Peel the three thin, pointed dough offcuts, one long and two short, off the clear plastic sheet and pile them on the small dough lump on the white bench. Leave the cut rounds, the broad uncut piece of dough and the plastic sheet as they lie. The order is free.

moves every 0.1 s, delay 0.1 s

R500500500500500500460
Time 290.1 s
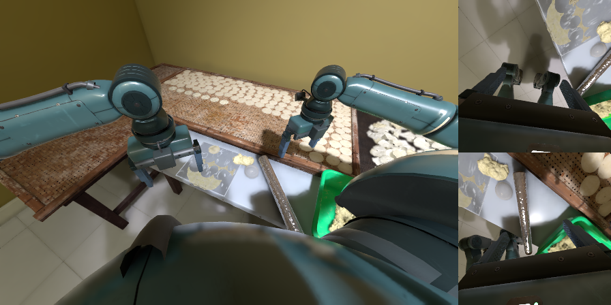C549 R554596336500600500593500536110e617550295 L467585304500600500593500535110e397541277

R496501501500500500460
R491503503500499500460
R481507506500498500460
R470511509500497500460
R460515512500497500464
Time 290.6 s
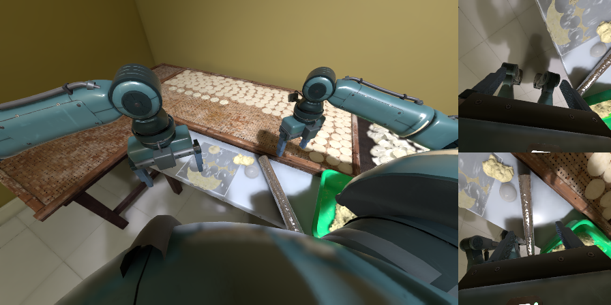C549 R546599338500600500592500539073e610558301 L467585304500600500594500535110e397541277

R453517513500497500500e461527531
R450518514500496500500e458518531
R450517515500496500500e460511528
R450518515500495501500e458509525
R450517515501495501500e456510521
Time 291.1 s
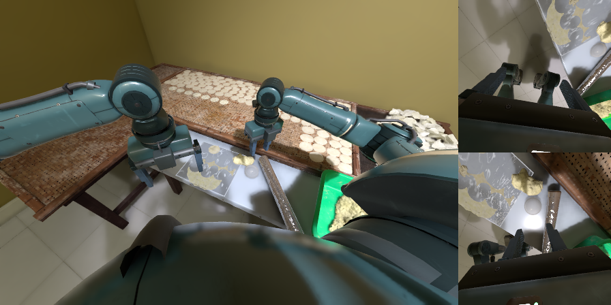C549 R520608346500600499589500545046e588568317 L467585304500600500594500535110e397541277

R450518515501496500500
R450518515500496500500
R451518514500496501500
R450518514501496501500
R451520515501496501500
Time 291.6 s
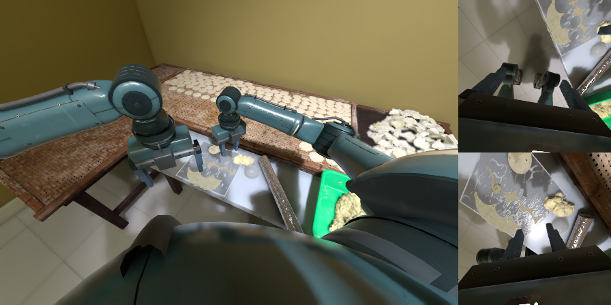C549 R493618353500600500585500552046e562573324 L467585304500600500594500535110e397541277

R452522515500496501500
R456524513500496501500
R462524510500496500500
R471521508501497500500
R481516506501498501500
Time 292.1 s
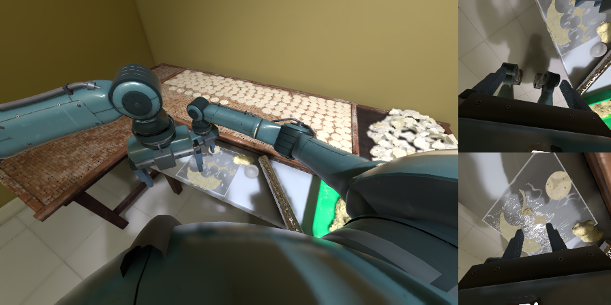C549 R472629359501600500581499558046e538574324 L467585304500600500594500535110e397541277

R491510503
R497504501
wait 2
R500500500
R500501500
R499504500
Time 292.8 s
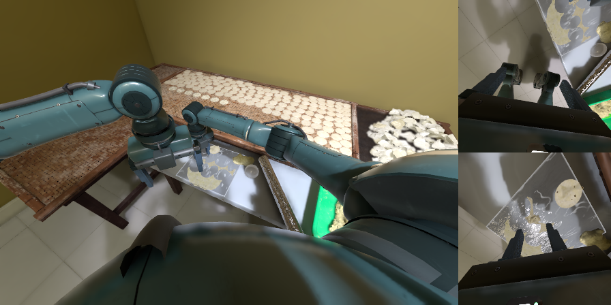C549 R469631360500600500581500559046e536574323 L467585304500600500594500535110e397541277

R499505500
R499505500
R500505501
R500506501
R499505500
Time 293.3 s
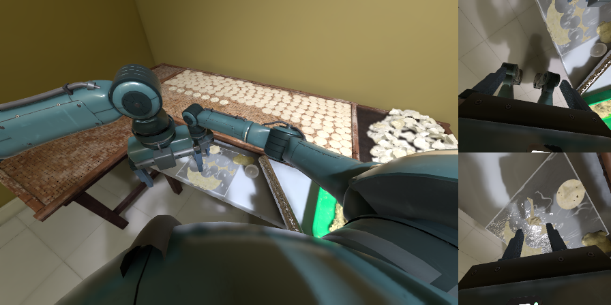C549 R469634360500600500581500559046e535575323 L467585304500600500594500535110e397541277

R499505500
R499505501
R500505501
R499505500
R499505500
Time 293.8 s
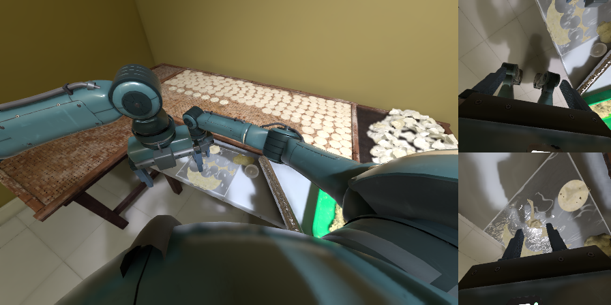C549 R469637360500600500581500559046e534576322 L467585304500600500594500535110e397541277

R499505500
R500505500
R499505500
R499505501
R499505501
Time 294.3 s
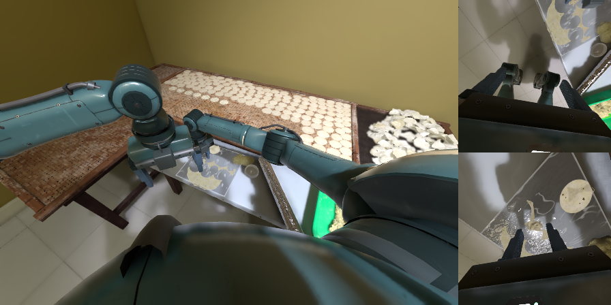C549 R468639360500600500581500559046e533576321 L467585304500600500594500535110e397541277

R500506500
R500505500
R500504500
R500504500
R500504500
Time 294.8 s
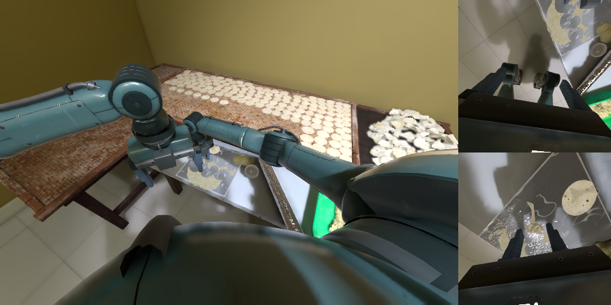C549 R468642361500600500581500559046e532577321 L467585304500600500594500535110e397541277

R500503500
R500503500
R500504500
R500504500
R500504500
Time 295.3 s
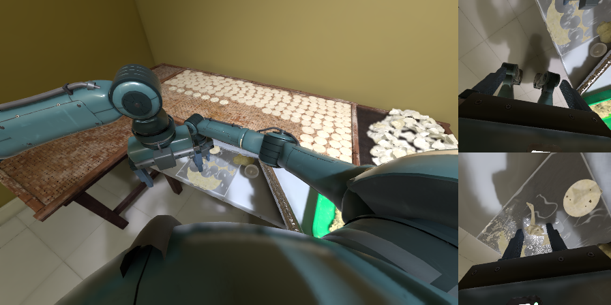C549 R468643361500600500581500559046e531578320 L467585304500600500594500535110e397541277

R500500500
hold
hold
hold
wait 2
R500500500500500500497
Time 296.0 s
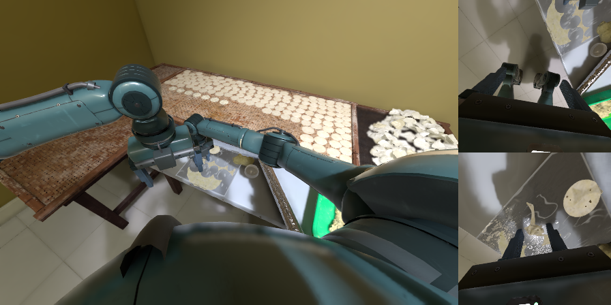C549 R468643361500600500581500559046e531578320 L467585304500600500594500535110e397541277

hold
R500500500500500500497
hold
R500500500500500500497
hold
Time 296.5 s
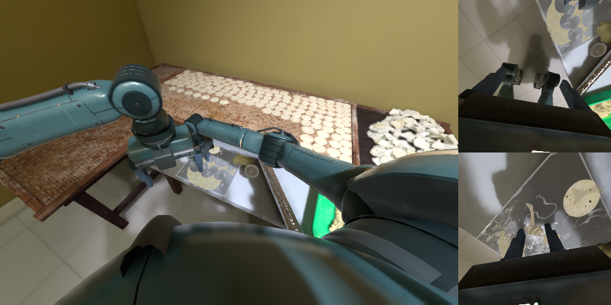C549 R468643361500600500581500559037e531578320 L467585304500600500594500535110e397541277

R500500500500500500497
hold
R500500500500500500497
hold
R500500500500500500497
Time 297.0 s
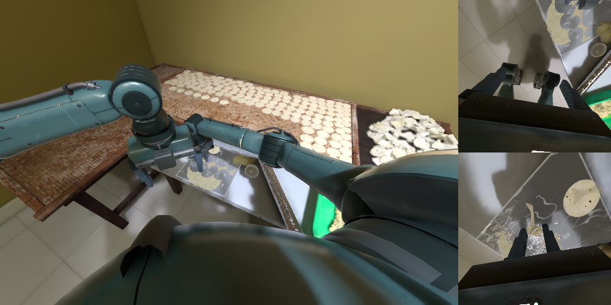C549 R468643361500600500581500559031e531578320 L467585304500600500594500535110e397541277

hold
R500500500500500500497
hold
R500500500500500500497
hold
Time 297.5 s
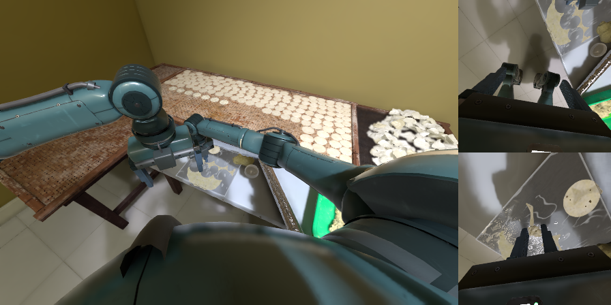C549 R468643361500600500581500559023e531578320 L467585304500600500594500535110e397541277

R500500500500500500497
hold
R500500500500500500497
hold
R500500500500500500497
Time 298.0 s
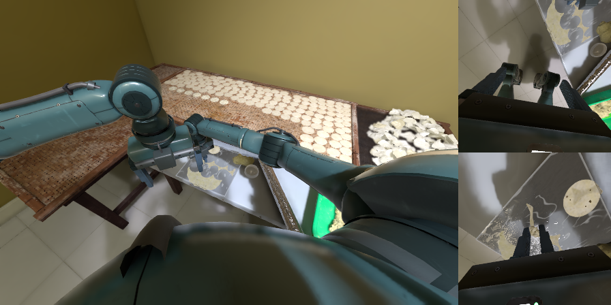C549 R468643361500600500581500559018e531578320 L467585304500600500594500535110e397541277

hold
R500500500500500500497
hold
R500500500500500500497
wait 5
R501497499500499500500
R501493499500498500500
R503486499500496500500
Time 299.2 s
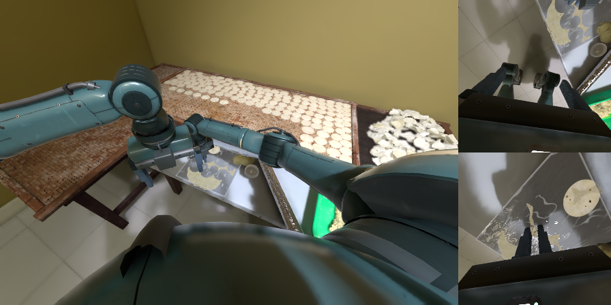C549 R468643360500600500580500560014e532577321 L467585304500600500594500535110e397541277

R505481499500495500500
R509476498499494500500
R510475497499493500500
R511476497500493500500
R510480497500494500500
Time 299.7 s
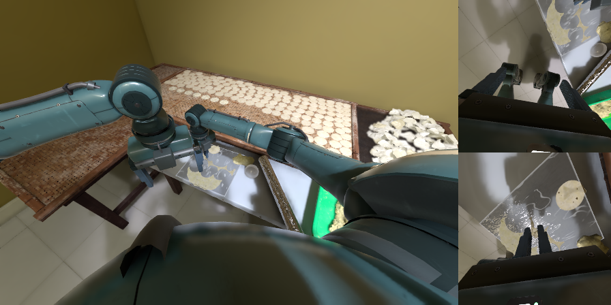C549 R472631359500600500574500568014e540575324 L467585304500600500594500535110e397541277

R508486497500496500500
R505492498500497500500
R503496499
hold
hold
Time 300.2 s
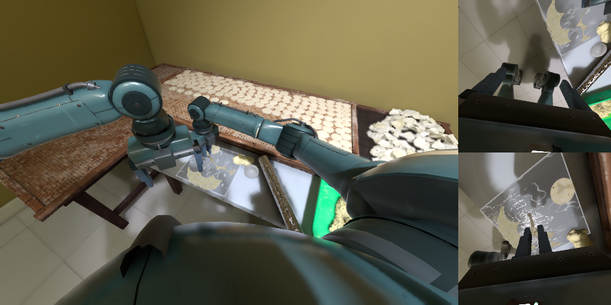C549 R475626358500600500569500572014e543574325 L467585304500600500594500535110e397541277

hold
hold
hold
hold
hold
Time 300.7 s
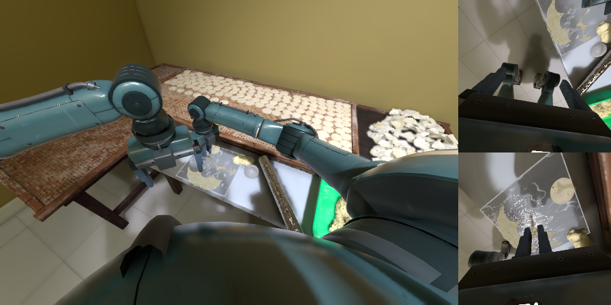C549 R475626358500600500569500572014e543574325 L467585304500600500594500535110e397541277

hold
hold
hold
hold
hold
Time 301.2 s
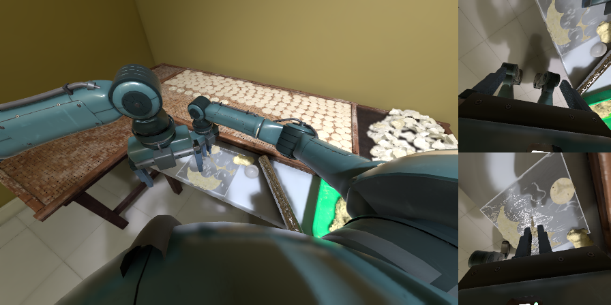C549 R475626358500600500570500572014e543574325 L467585304500600500594500535110e397541277

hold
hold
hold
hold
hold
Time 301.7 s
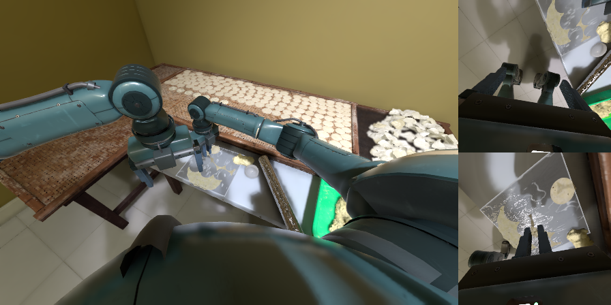C549 R475626358500600500569500572014e543574325 L467585304500600500594500535110e397541277

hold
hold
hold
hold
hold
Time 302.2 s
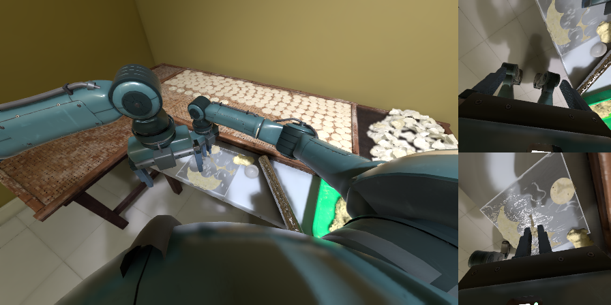C549 R475626358500600500569500572014e543574325 L467585304500600500594500535110e397541277

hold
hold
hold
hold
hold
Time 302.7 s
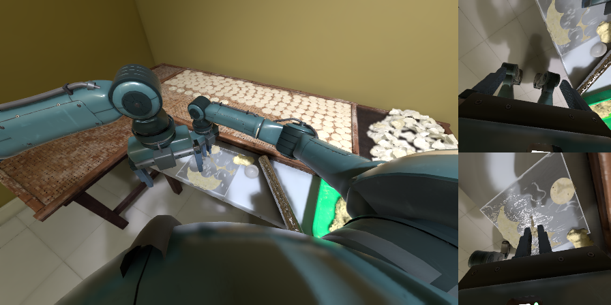C549 R475626358500600500570500572014e543574325 L467585304500600500594500535110e397541277

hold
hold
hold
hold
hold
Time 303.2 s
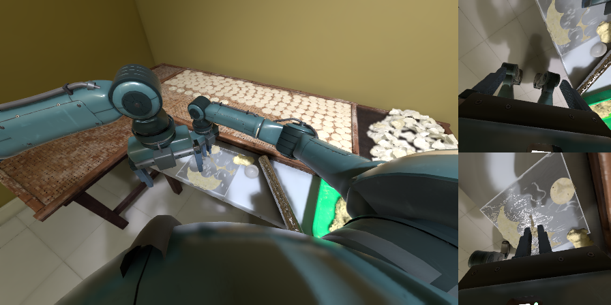C549 R475626358500600500570500572014e543574325 L467585304500600500594500535110e397541277

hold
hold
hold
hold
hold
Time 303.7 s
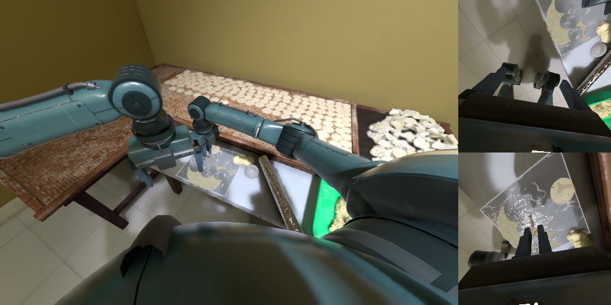C549 R475626358500600500570500572014e543574325 L467585304500600500594500535110e397541277

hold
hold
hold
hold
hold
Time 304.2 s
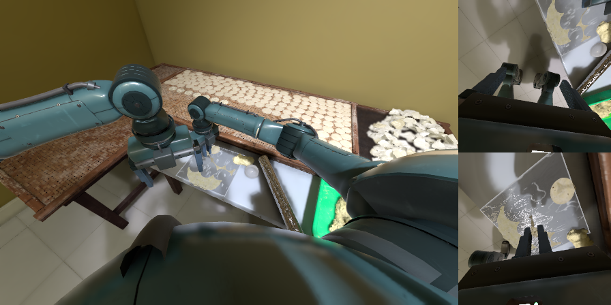C549 R475626358500600500570500572014e543574325 L467585304500600500594500535110e397541277

R502497500500499500500
R504493499
R508488498500498500500
R512483497500497500500
R516476496500496500500
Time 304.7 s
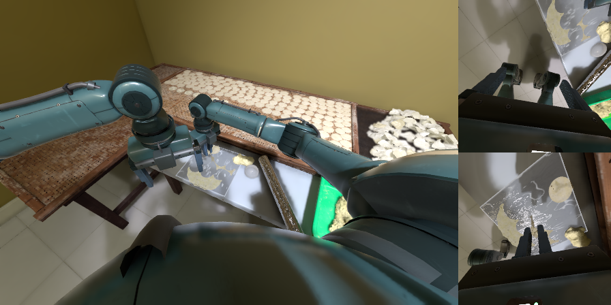C549 R478622358500600500568500573014e547573325 L467585304500600500594500535110e397541277

R519472496499495500500
R520470497499495500500
R521469497500495500497e521486505
R522470499500495499500e523477507
R524472502500495499500e524475506
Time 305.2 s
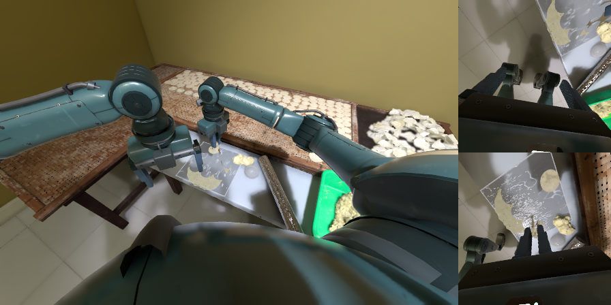C549 R488607356499600500561500579013e558566328 L467585304500600500594500535110e397541277

R526476506500495500500e525476504
R528480509499495500500e525481501
R526488510499495500500e521487499
R523494510500496500500
R518498509500497500500
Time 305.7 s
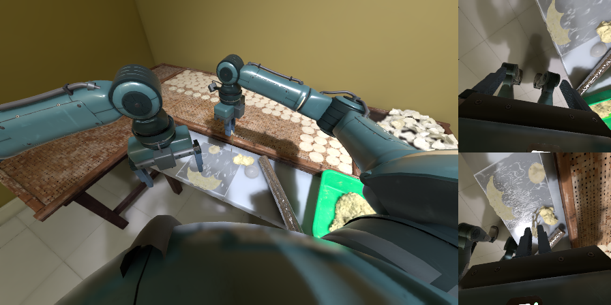C549 R502597360500600500554500584012e570557328 L467585304500600500594500535110e397541277

R513500507
R509502505500499499500
R507501504500499500500
R504501503500499500500
hold
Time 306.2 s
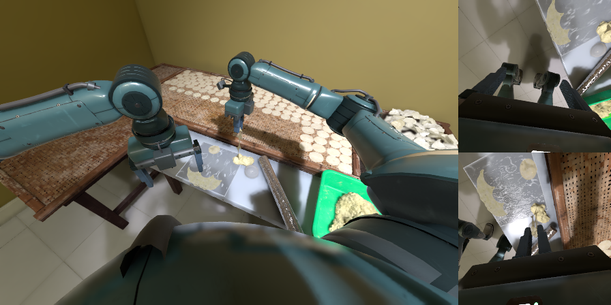C549 R508597363500600500552500586012e573557328 L467585304500600500594500535110e397541277

hold
hold
hold
hold
hold
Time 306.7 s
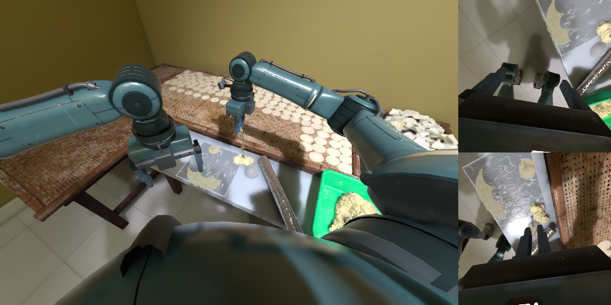C549 R508597363500600500552500586012e573557328 L467585304500600500594500535110e397541277

hold
hold
hold
hold
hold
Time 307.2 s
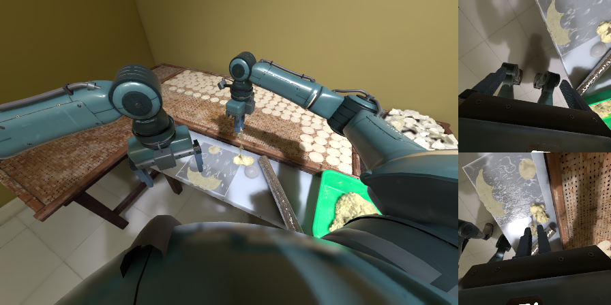C549 R508597363500600500552500586012e573557328 L467585304500600500594500535110e397541277

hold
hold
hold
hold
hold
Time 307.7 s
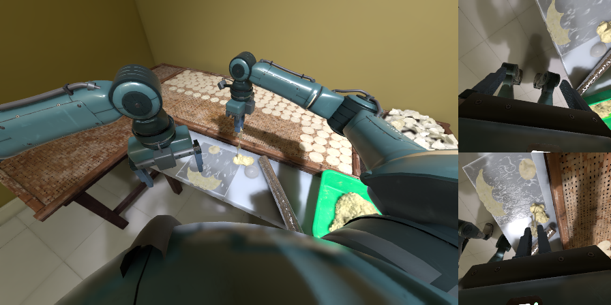C549 R508597363500600500552500586012e573557328 L467585304500600500594500535110e397541277

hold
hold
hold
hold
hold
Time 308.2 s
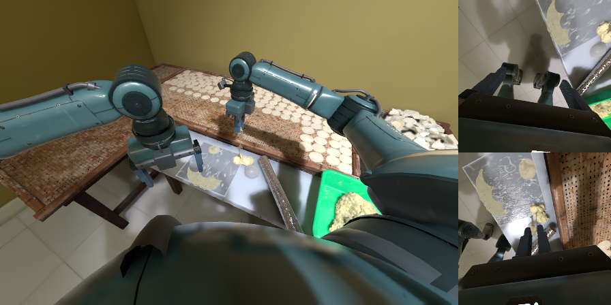C549 R508597363500600500552500586012e573557328 L467585304500600500594500535110e397541277

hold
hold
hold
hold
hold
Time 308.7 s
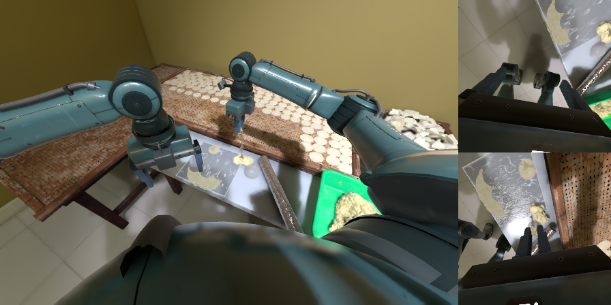C549 R508597363500600500552500586012e573557328 L467585304500600500594500535110e397541277

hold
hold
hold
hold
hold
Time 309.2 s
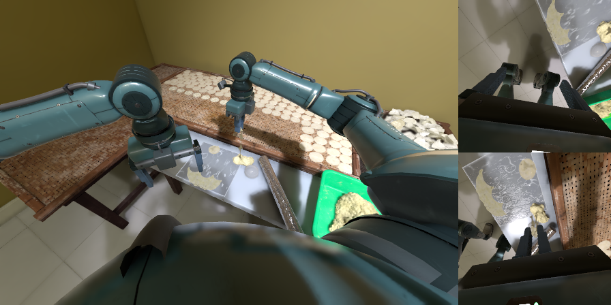C549 R508597363500600500552500586012e573557328 L467585304500600500594500535110e397541277

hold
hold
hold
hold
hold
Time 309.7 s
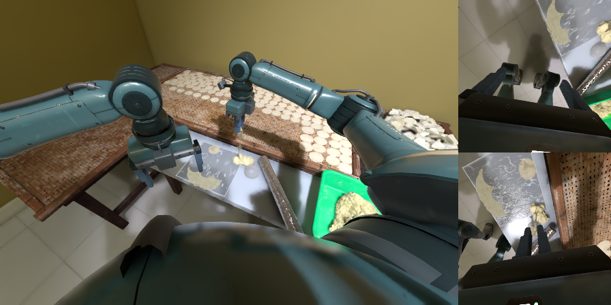C549 R508597363500600500552500586012e573557328 L467585304500600500594500535110e397541277

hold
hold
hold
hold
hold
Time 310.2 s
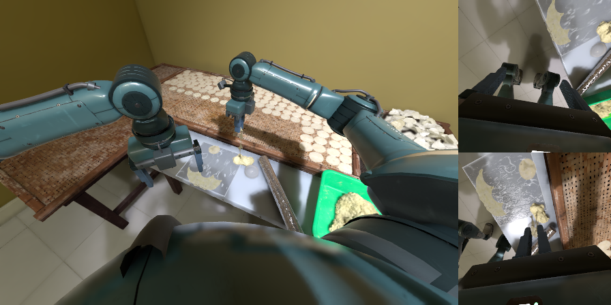C549 R508597363500600500552500586012e573557328 L467585304500600500594500535110e397541277

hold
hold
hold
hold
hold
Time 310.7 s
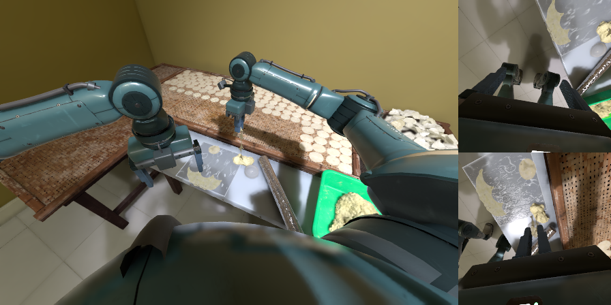C549 R508597363500600500552500586012e573557328 L467585304500600500594500535110e397541277

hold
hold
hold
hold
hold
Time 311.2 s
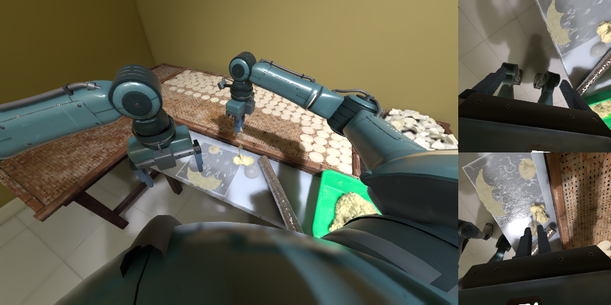C549 R508597363500600500552500586012e573557328 L467585304500600500594500535110e397541277

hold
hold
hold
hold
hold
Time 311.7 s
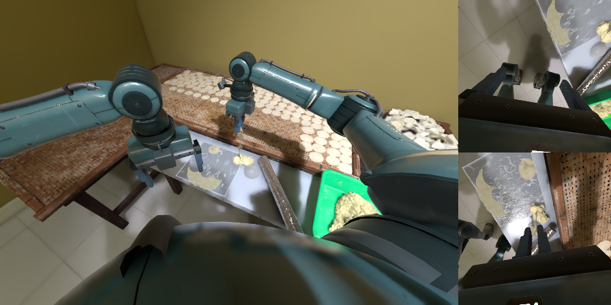C549 R508597363500600500552500586012e573557328 L467585304500600500594500535110e397541277

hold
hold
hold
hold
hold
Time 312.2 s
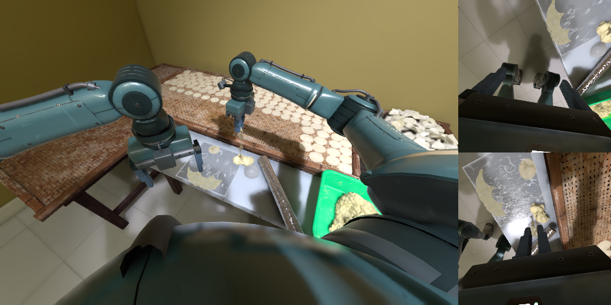C549 R508597363500600500552500586012e573557328 L467585304500600500594500535110e397541277

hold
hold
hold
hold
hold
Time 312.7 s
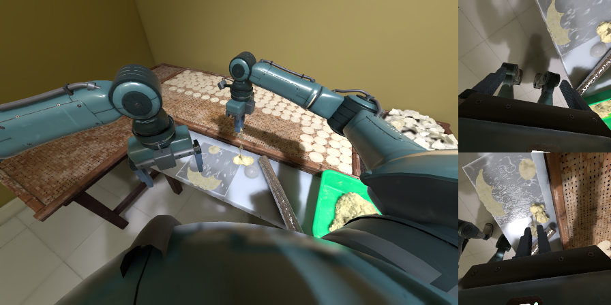C549 R508597363500600500552500586012e573557328 L467585304500600500594500535110e397541277

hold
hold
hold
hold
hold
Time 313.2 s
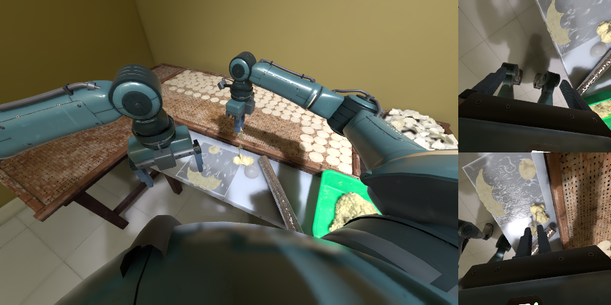C549 R508597363500600500552500586012e573557328 L467585304500600500594500535110e397541277

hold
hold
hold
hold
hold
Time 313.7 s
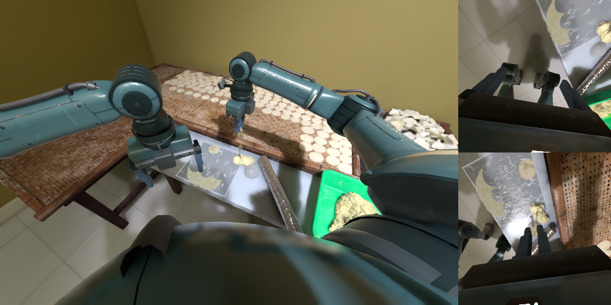C549 R508597363500600500552500586012e573557328 L467585304500600500594500535110e397541277

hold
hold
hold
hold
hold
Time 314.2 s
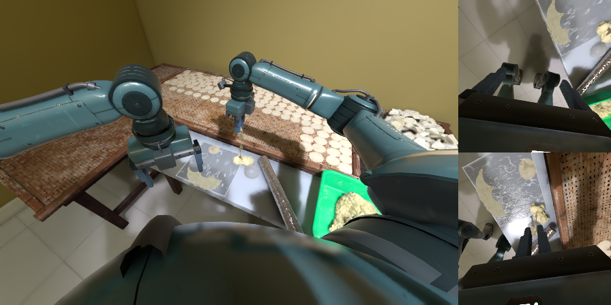C549 R508597363500600500552500586012e573557328 L467585304500600500594500535110e397541277

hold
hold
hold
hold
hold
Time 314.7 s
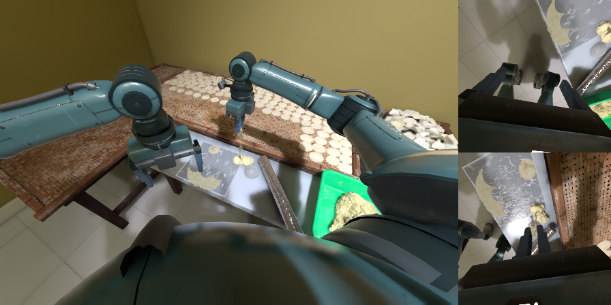C549 R508597363500600500552500586012e573557328 L467585304500600500594500535110e397541277

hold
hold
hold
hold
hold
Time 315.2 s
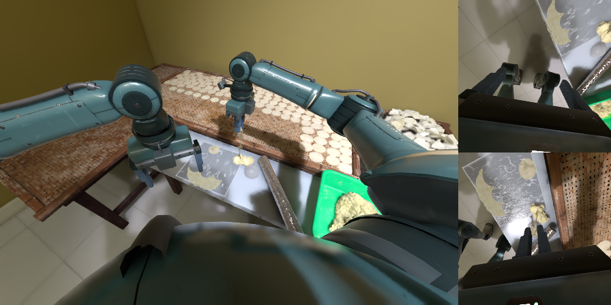C549 R508597363500600500552500586012e573557328 L467585304500600500594500535110e397541277

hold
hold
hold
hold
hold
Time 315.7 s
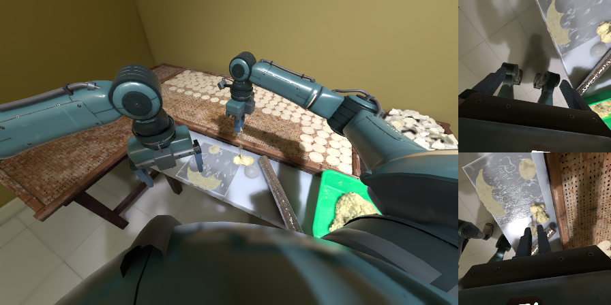C549 R508597363500600500552500586012e573557328 L467585304500600500594500535110e397541277

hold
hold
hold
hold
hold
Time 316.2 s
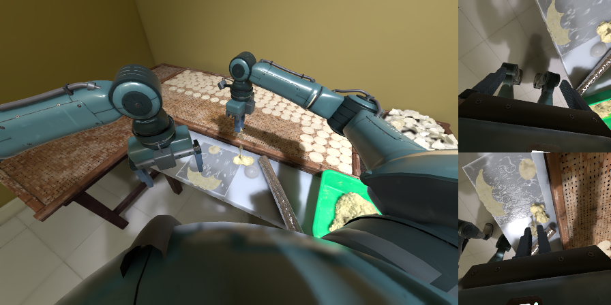C549 R508597363500600500552500586012e573557328 L467585304500600500594500535110e397541277

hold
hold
R500500500500506500500
R499501500500513500500
R500502500500518500500
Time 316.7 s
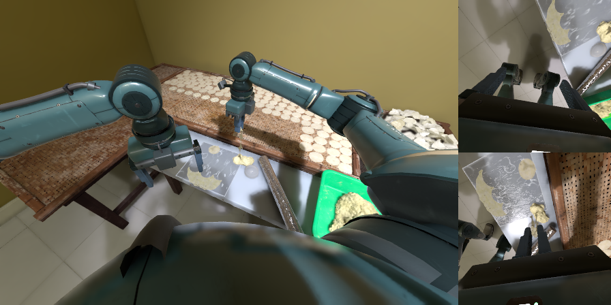C549 R508597363500600500557500582012e573557328 L467585304500600500594500535110e397541277

R501501500500519500500
R501501501500519500500
R502502501500520500500
R503503501500520500500
R504503501500520500500
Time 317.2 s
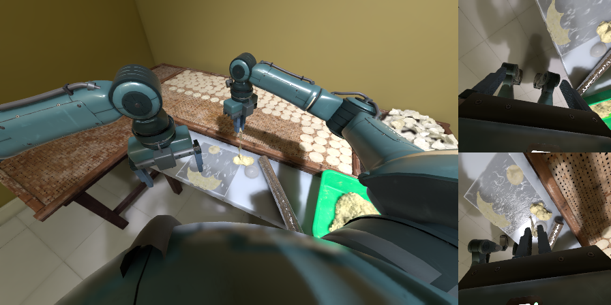C549 R508598364500600500582500557012e573559327 L467585304500600500594500535110e397541277

R505503501500520500500
R506505500500519500500
R509507500500518500500
R511509501500516500497
R514510501500511500500
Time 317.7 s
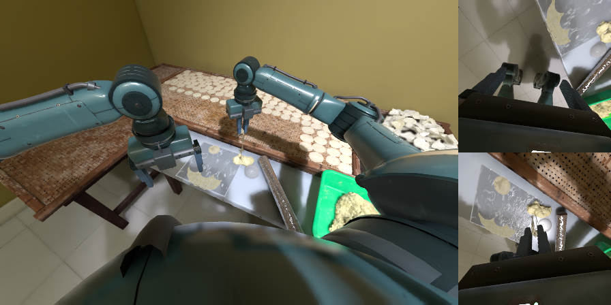C549 R512601364500600500597500526012e576561325 L467585304500600500594500535110e397541277

R516511500500506500500
R515512500
R513513500500501500500
R507513500
R500513500
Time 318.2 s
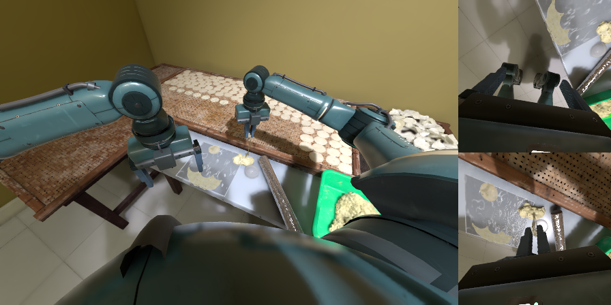C549 R519607364500600500598500517011e582563322 L467585304500600500594500535110e397541277

R491513500e494502502
R485513500
R481513500
R480516500
R482517500
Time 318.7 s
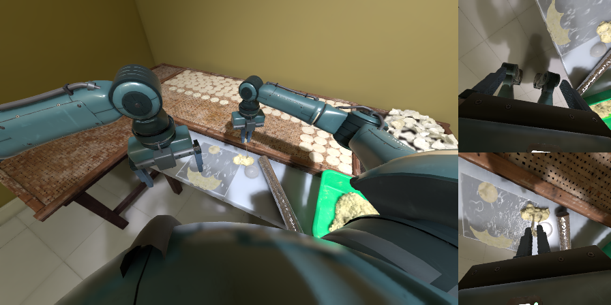C549 R513615364500600500598500517011e576566324 L467585304500600500594500535110e397541277

R485517501
R492517500
R500518500
R509518500
R515517500
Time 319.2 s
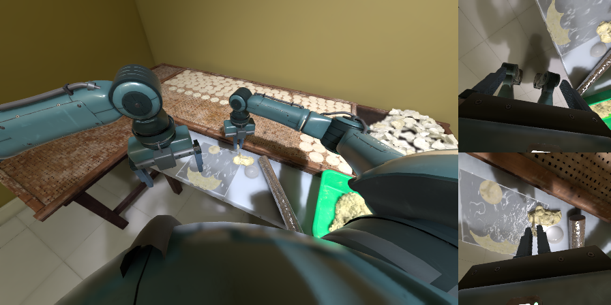C549 R508624364500600500598500518011e573570323 L467585304500600500594500535110e397541277

R517517499
R515516500
R513515500
R510513500
R506510500
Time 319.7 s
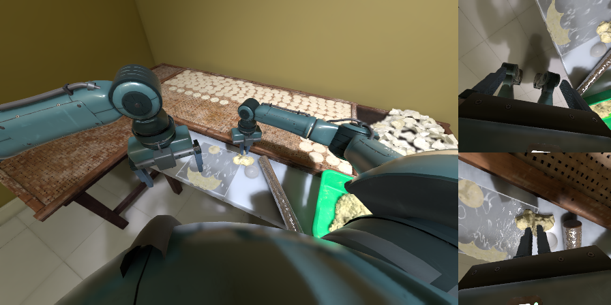C549 R516632364500600500598501518011e579572320 L467585304500600500594500535110e397541277

R503507500
R501504500
hold
hold
hold
R500500500
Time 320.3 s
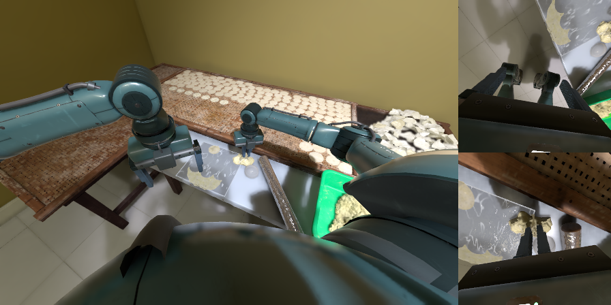C549 R517635364500600500598500518011e579573320 L467585304500600500594500535110e397541277

R500500499
R500500496
R500501494
R501501493
R500501495
R500500498
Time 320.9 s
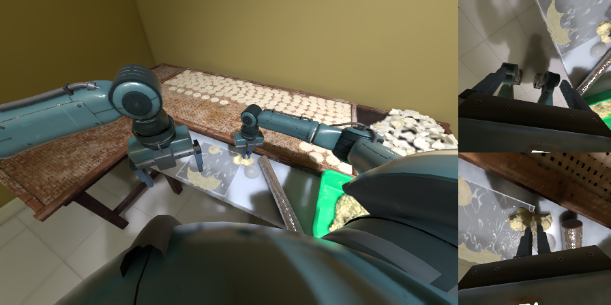C549 R518636361500600500598500518011e580573319 L467585304500600500594500535110e397541277

hold
hold
R500500500500500500525
hold
hold
hold
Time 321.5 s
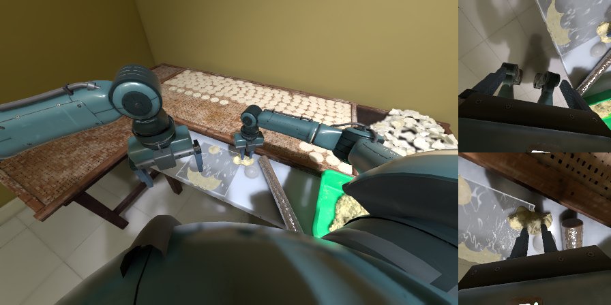C549 R517636361500600500598500518035e580573319 L467585304500600500594500535110e397541277

hold
hold
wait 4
R500497500
R500493500
R497487502
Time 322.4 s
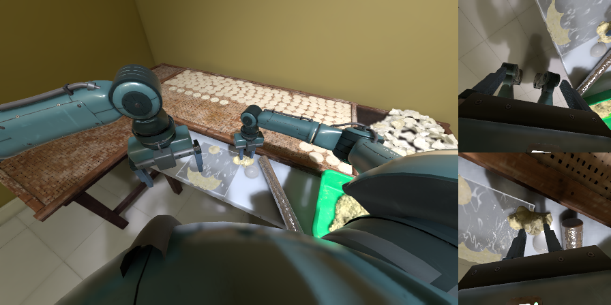C549 R518635361500600500598500518036e580573319 L467585304500600500594500535110e397541277

R491482504500499500500
R480483508
R468490514500498500500
R460498518500497500500
R455502520500497500500e449496514
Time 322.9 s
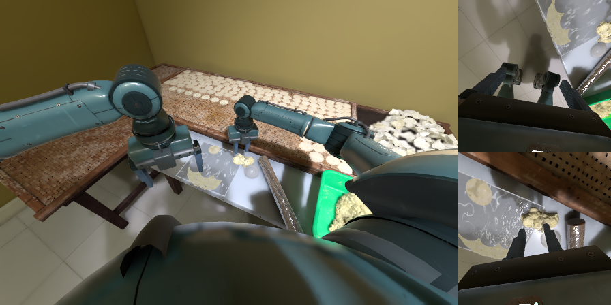C549 R507628366500600500598500520036e568571324 L467585304500600500594500535110e397541277

R453503521500497500500
R454503521
R458506518500498500500
R463511516501497500500
R474516512
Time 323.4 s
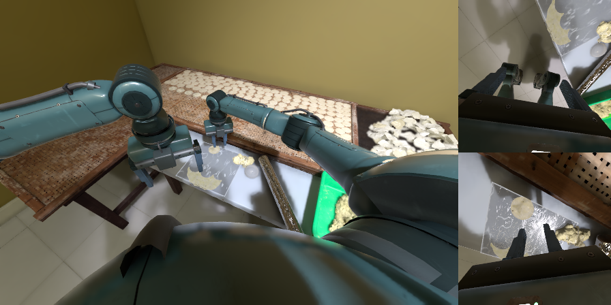C549 R484630376500600499597500524036e538568327 L467585304500600500594500535110e397541277

R486518507
R495517503
R499514501
R500509500
R500504500
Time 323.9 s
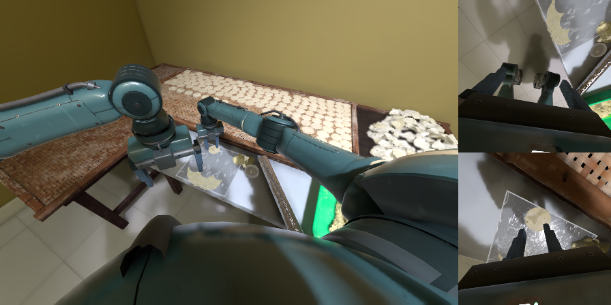C549 R478638379500600500597500526036e529568324 L467585304500600500594500535110e397541277

hold
hold
R500501501500500500497
R500502501
R500504501500500500497
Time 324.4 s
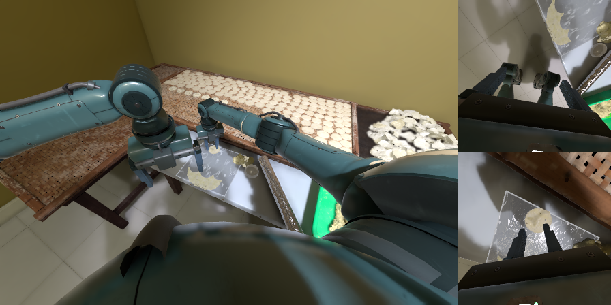C549 R478639379500600500597500526033e528568324 L467585304500600500594500535110e397541277

R500505501
R500505501500500500497
R500505501
R501505501501500500497
R501505501
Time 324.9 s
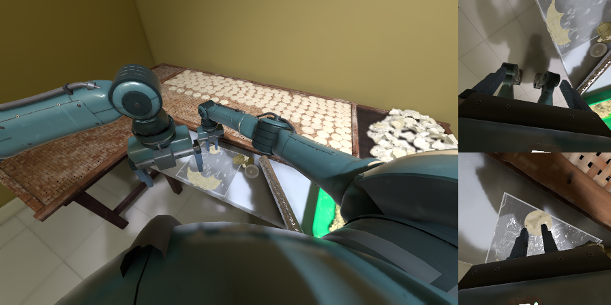C549 R478641379500600500597500526027e526568323 L467585304500600500594500535110e397541277

R501505501500500500497
R500504501
R499503500
R499503500
R500500500500500500497
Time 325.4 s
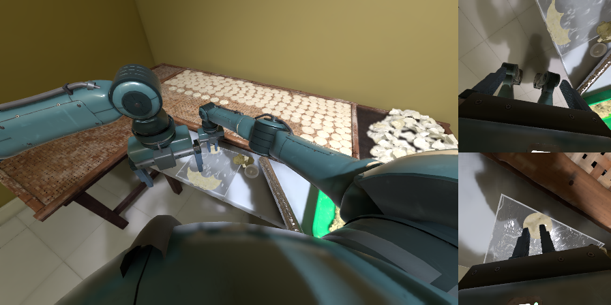C549 R479643380500600501597500526021e523568322 L467585304500600500594500535110e397541277

R501500500500500500496
R501500500
hold
hold
hold
R500500500500500501497
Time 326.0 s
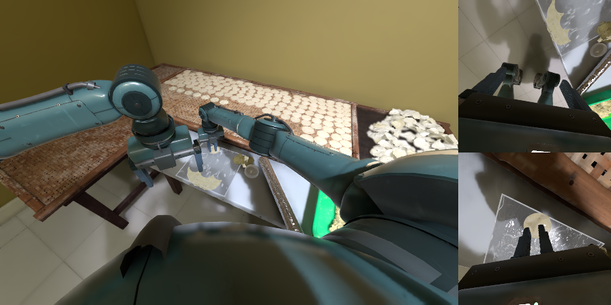C549 R479643380500600501597500526017e524569322 L467585304500600500594500535110e397541277

hold
R500500500500500500497
hold
R500500500500500500497
hold
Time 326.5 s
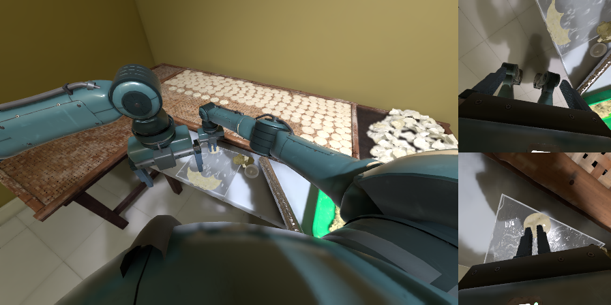C549 R479643380500600501597500526006e525569323 L467585304500600500594500535110e397541277

R500500500500500500497
hold
hold
hold
R500497500
R500494500500500500507
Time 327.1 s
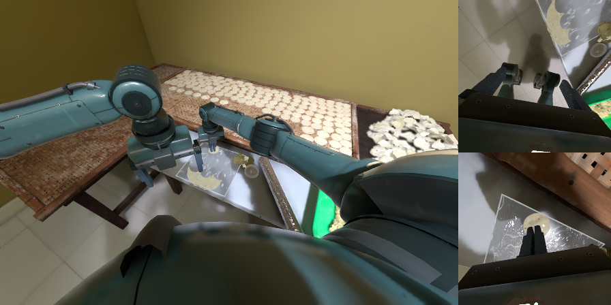C549 R479643379500600501597500526003e525569323 L467585304500600500594500535110e397541277

R500493500
R500494500500500500507
R501496500
hold
hold
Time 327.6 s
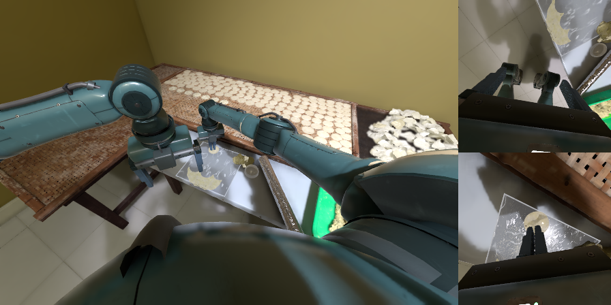C549 R479640380500600501597500526004e527569324 L467585304500600500594500535110e397541277

hold
R499495500
R500489500
R501479500
R505473498
R516471491
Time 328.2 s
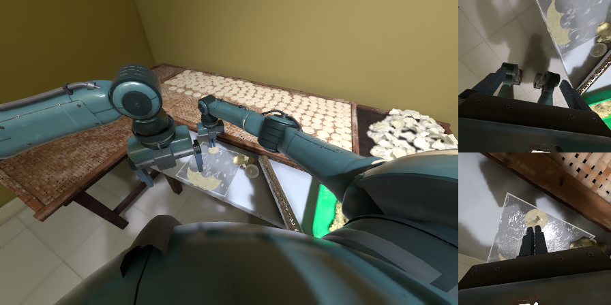C549 R479632379500600501597500526004e533567326 L467585304500600500594500535110e397541277

R529475483499501500500
R540486476
R545495473499501500500e562508496
R547501472e560506492
R545504473499501500500e554504488
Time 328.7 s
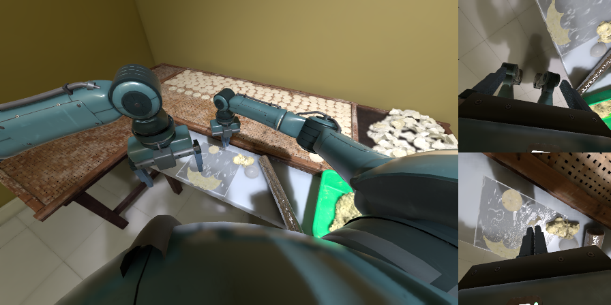C549 R500625367499600501597501524004e564571325 L467585304500600500594500535110e397541277

R537511478
R527518484499501500500
R514520491499501499500
R505517496
R501513499
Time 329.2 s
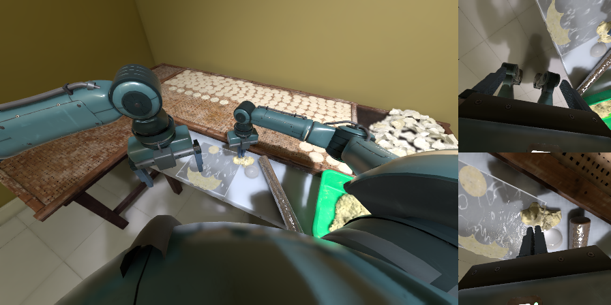C549 R511633360500600500597500523004e576574320 L467585304500600500594500535110e397541277

R501510500
R501506500
hold
hold
R500500500500500500516
hold
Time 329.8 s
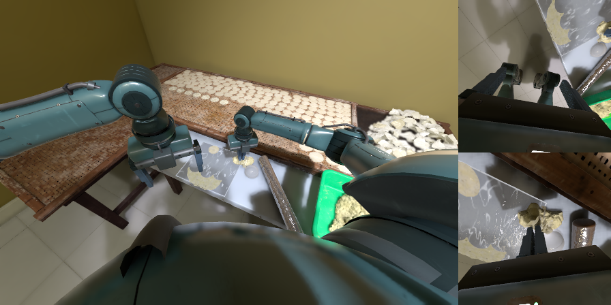C549 R512636360500600500597500523004e576575320 L467585304500600500594500535110e397541277

hold
hold
hold
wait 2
R500495501
R500488501
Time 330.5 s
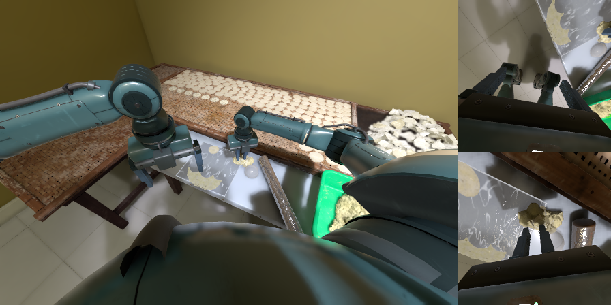C549 R512635360500600500597500523020e576575320 L467585304500600500594500535110e397541277

R499477501
R498467501
R497462503
R496463505
R495472505
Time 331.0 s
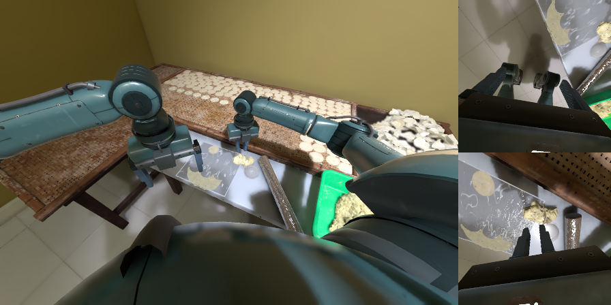C549 R511621361500600500597500523020e576570322 L467585304500600500594500535110e397541277

R496482503
R499492502
R500497501
R500500500
hold
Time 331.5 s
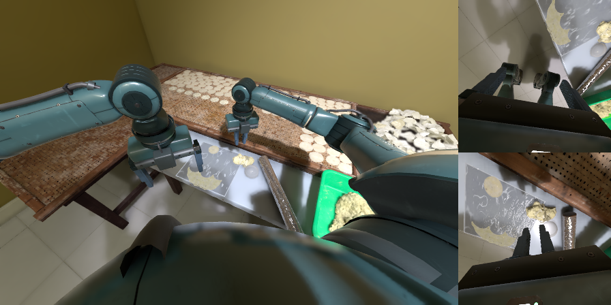C549 R510614362500600500597500523020e575567324 L467585304500600500594500535110e397541277

hold
hold
hold
hold
hold
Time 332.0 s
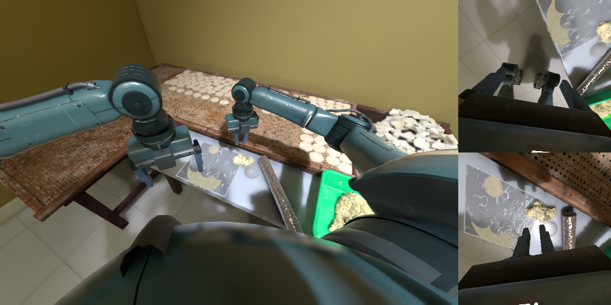C549 R510614362500600500597500523020e575567324 L467585304500600500594500535110e397541277

done
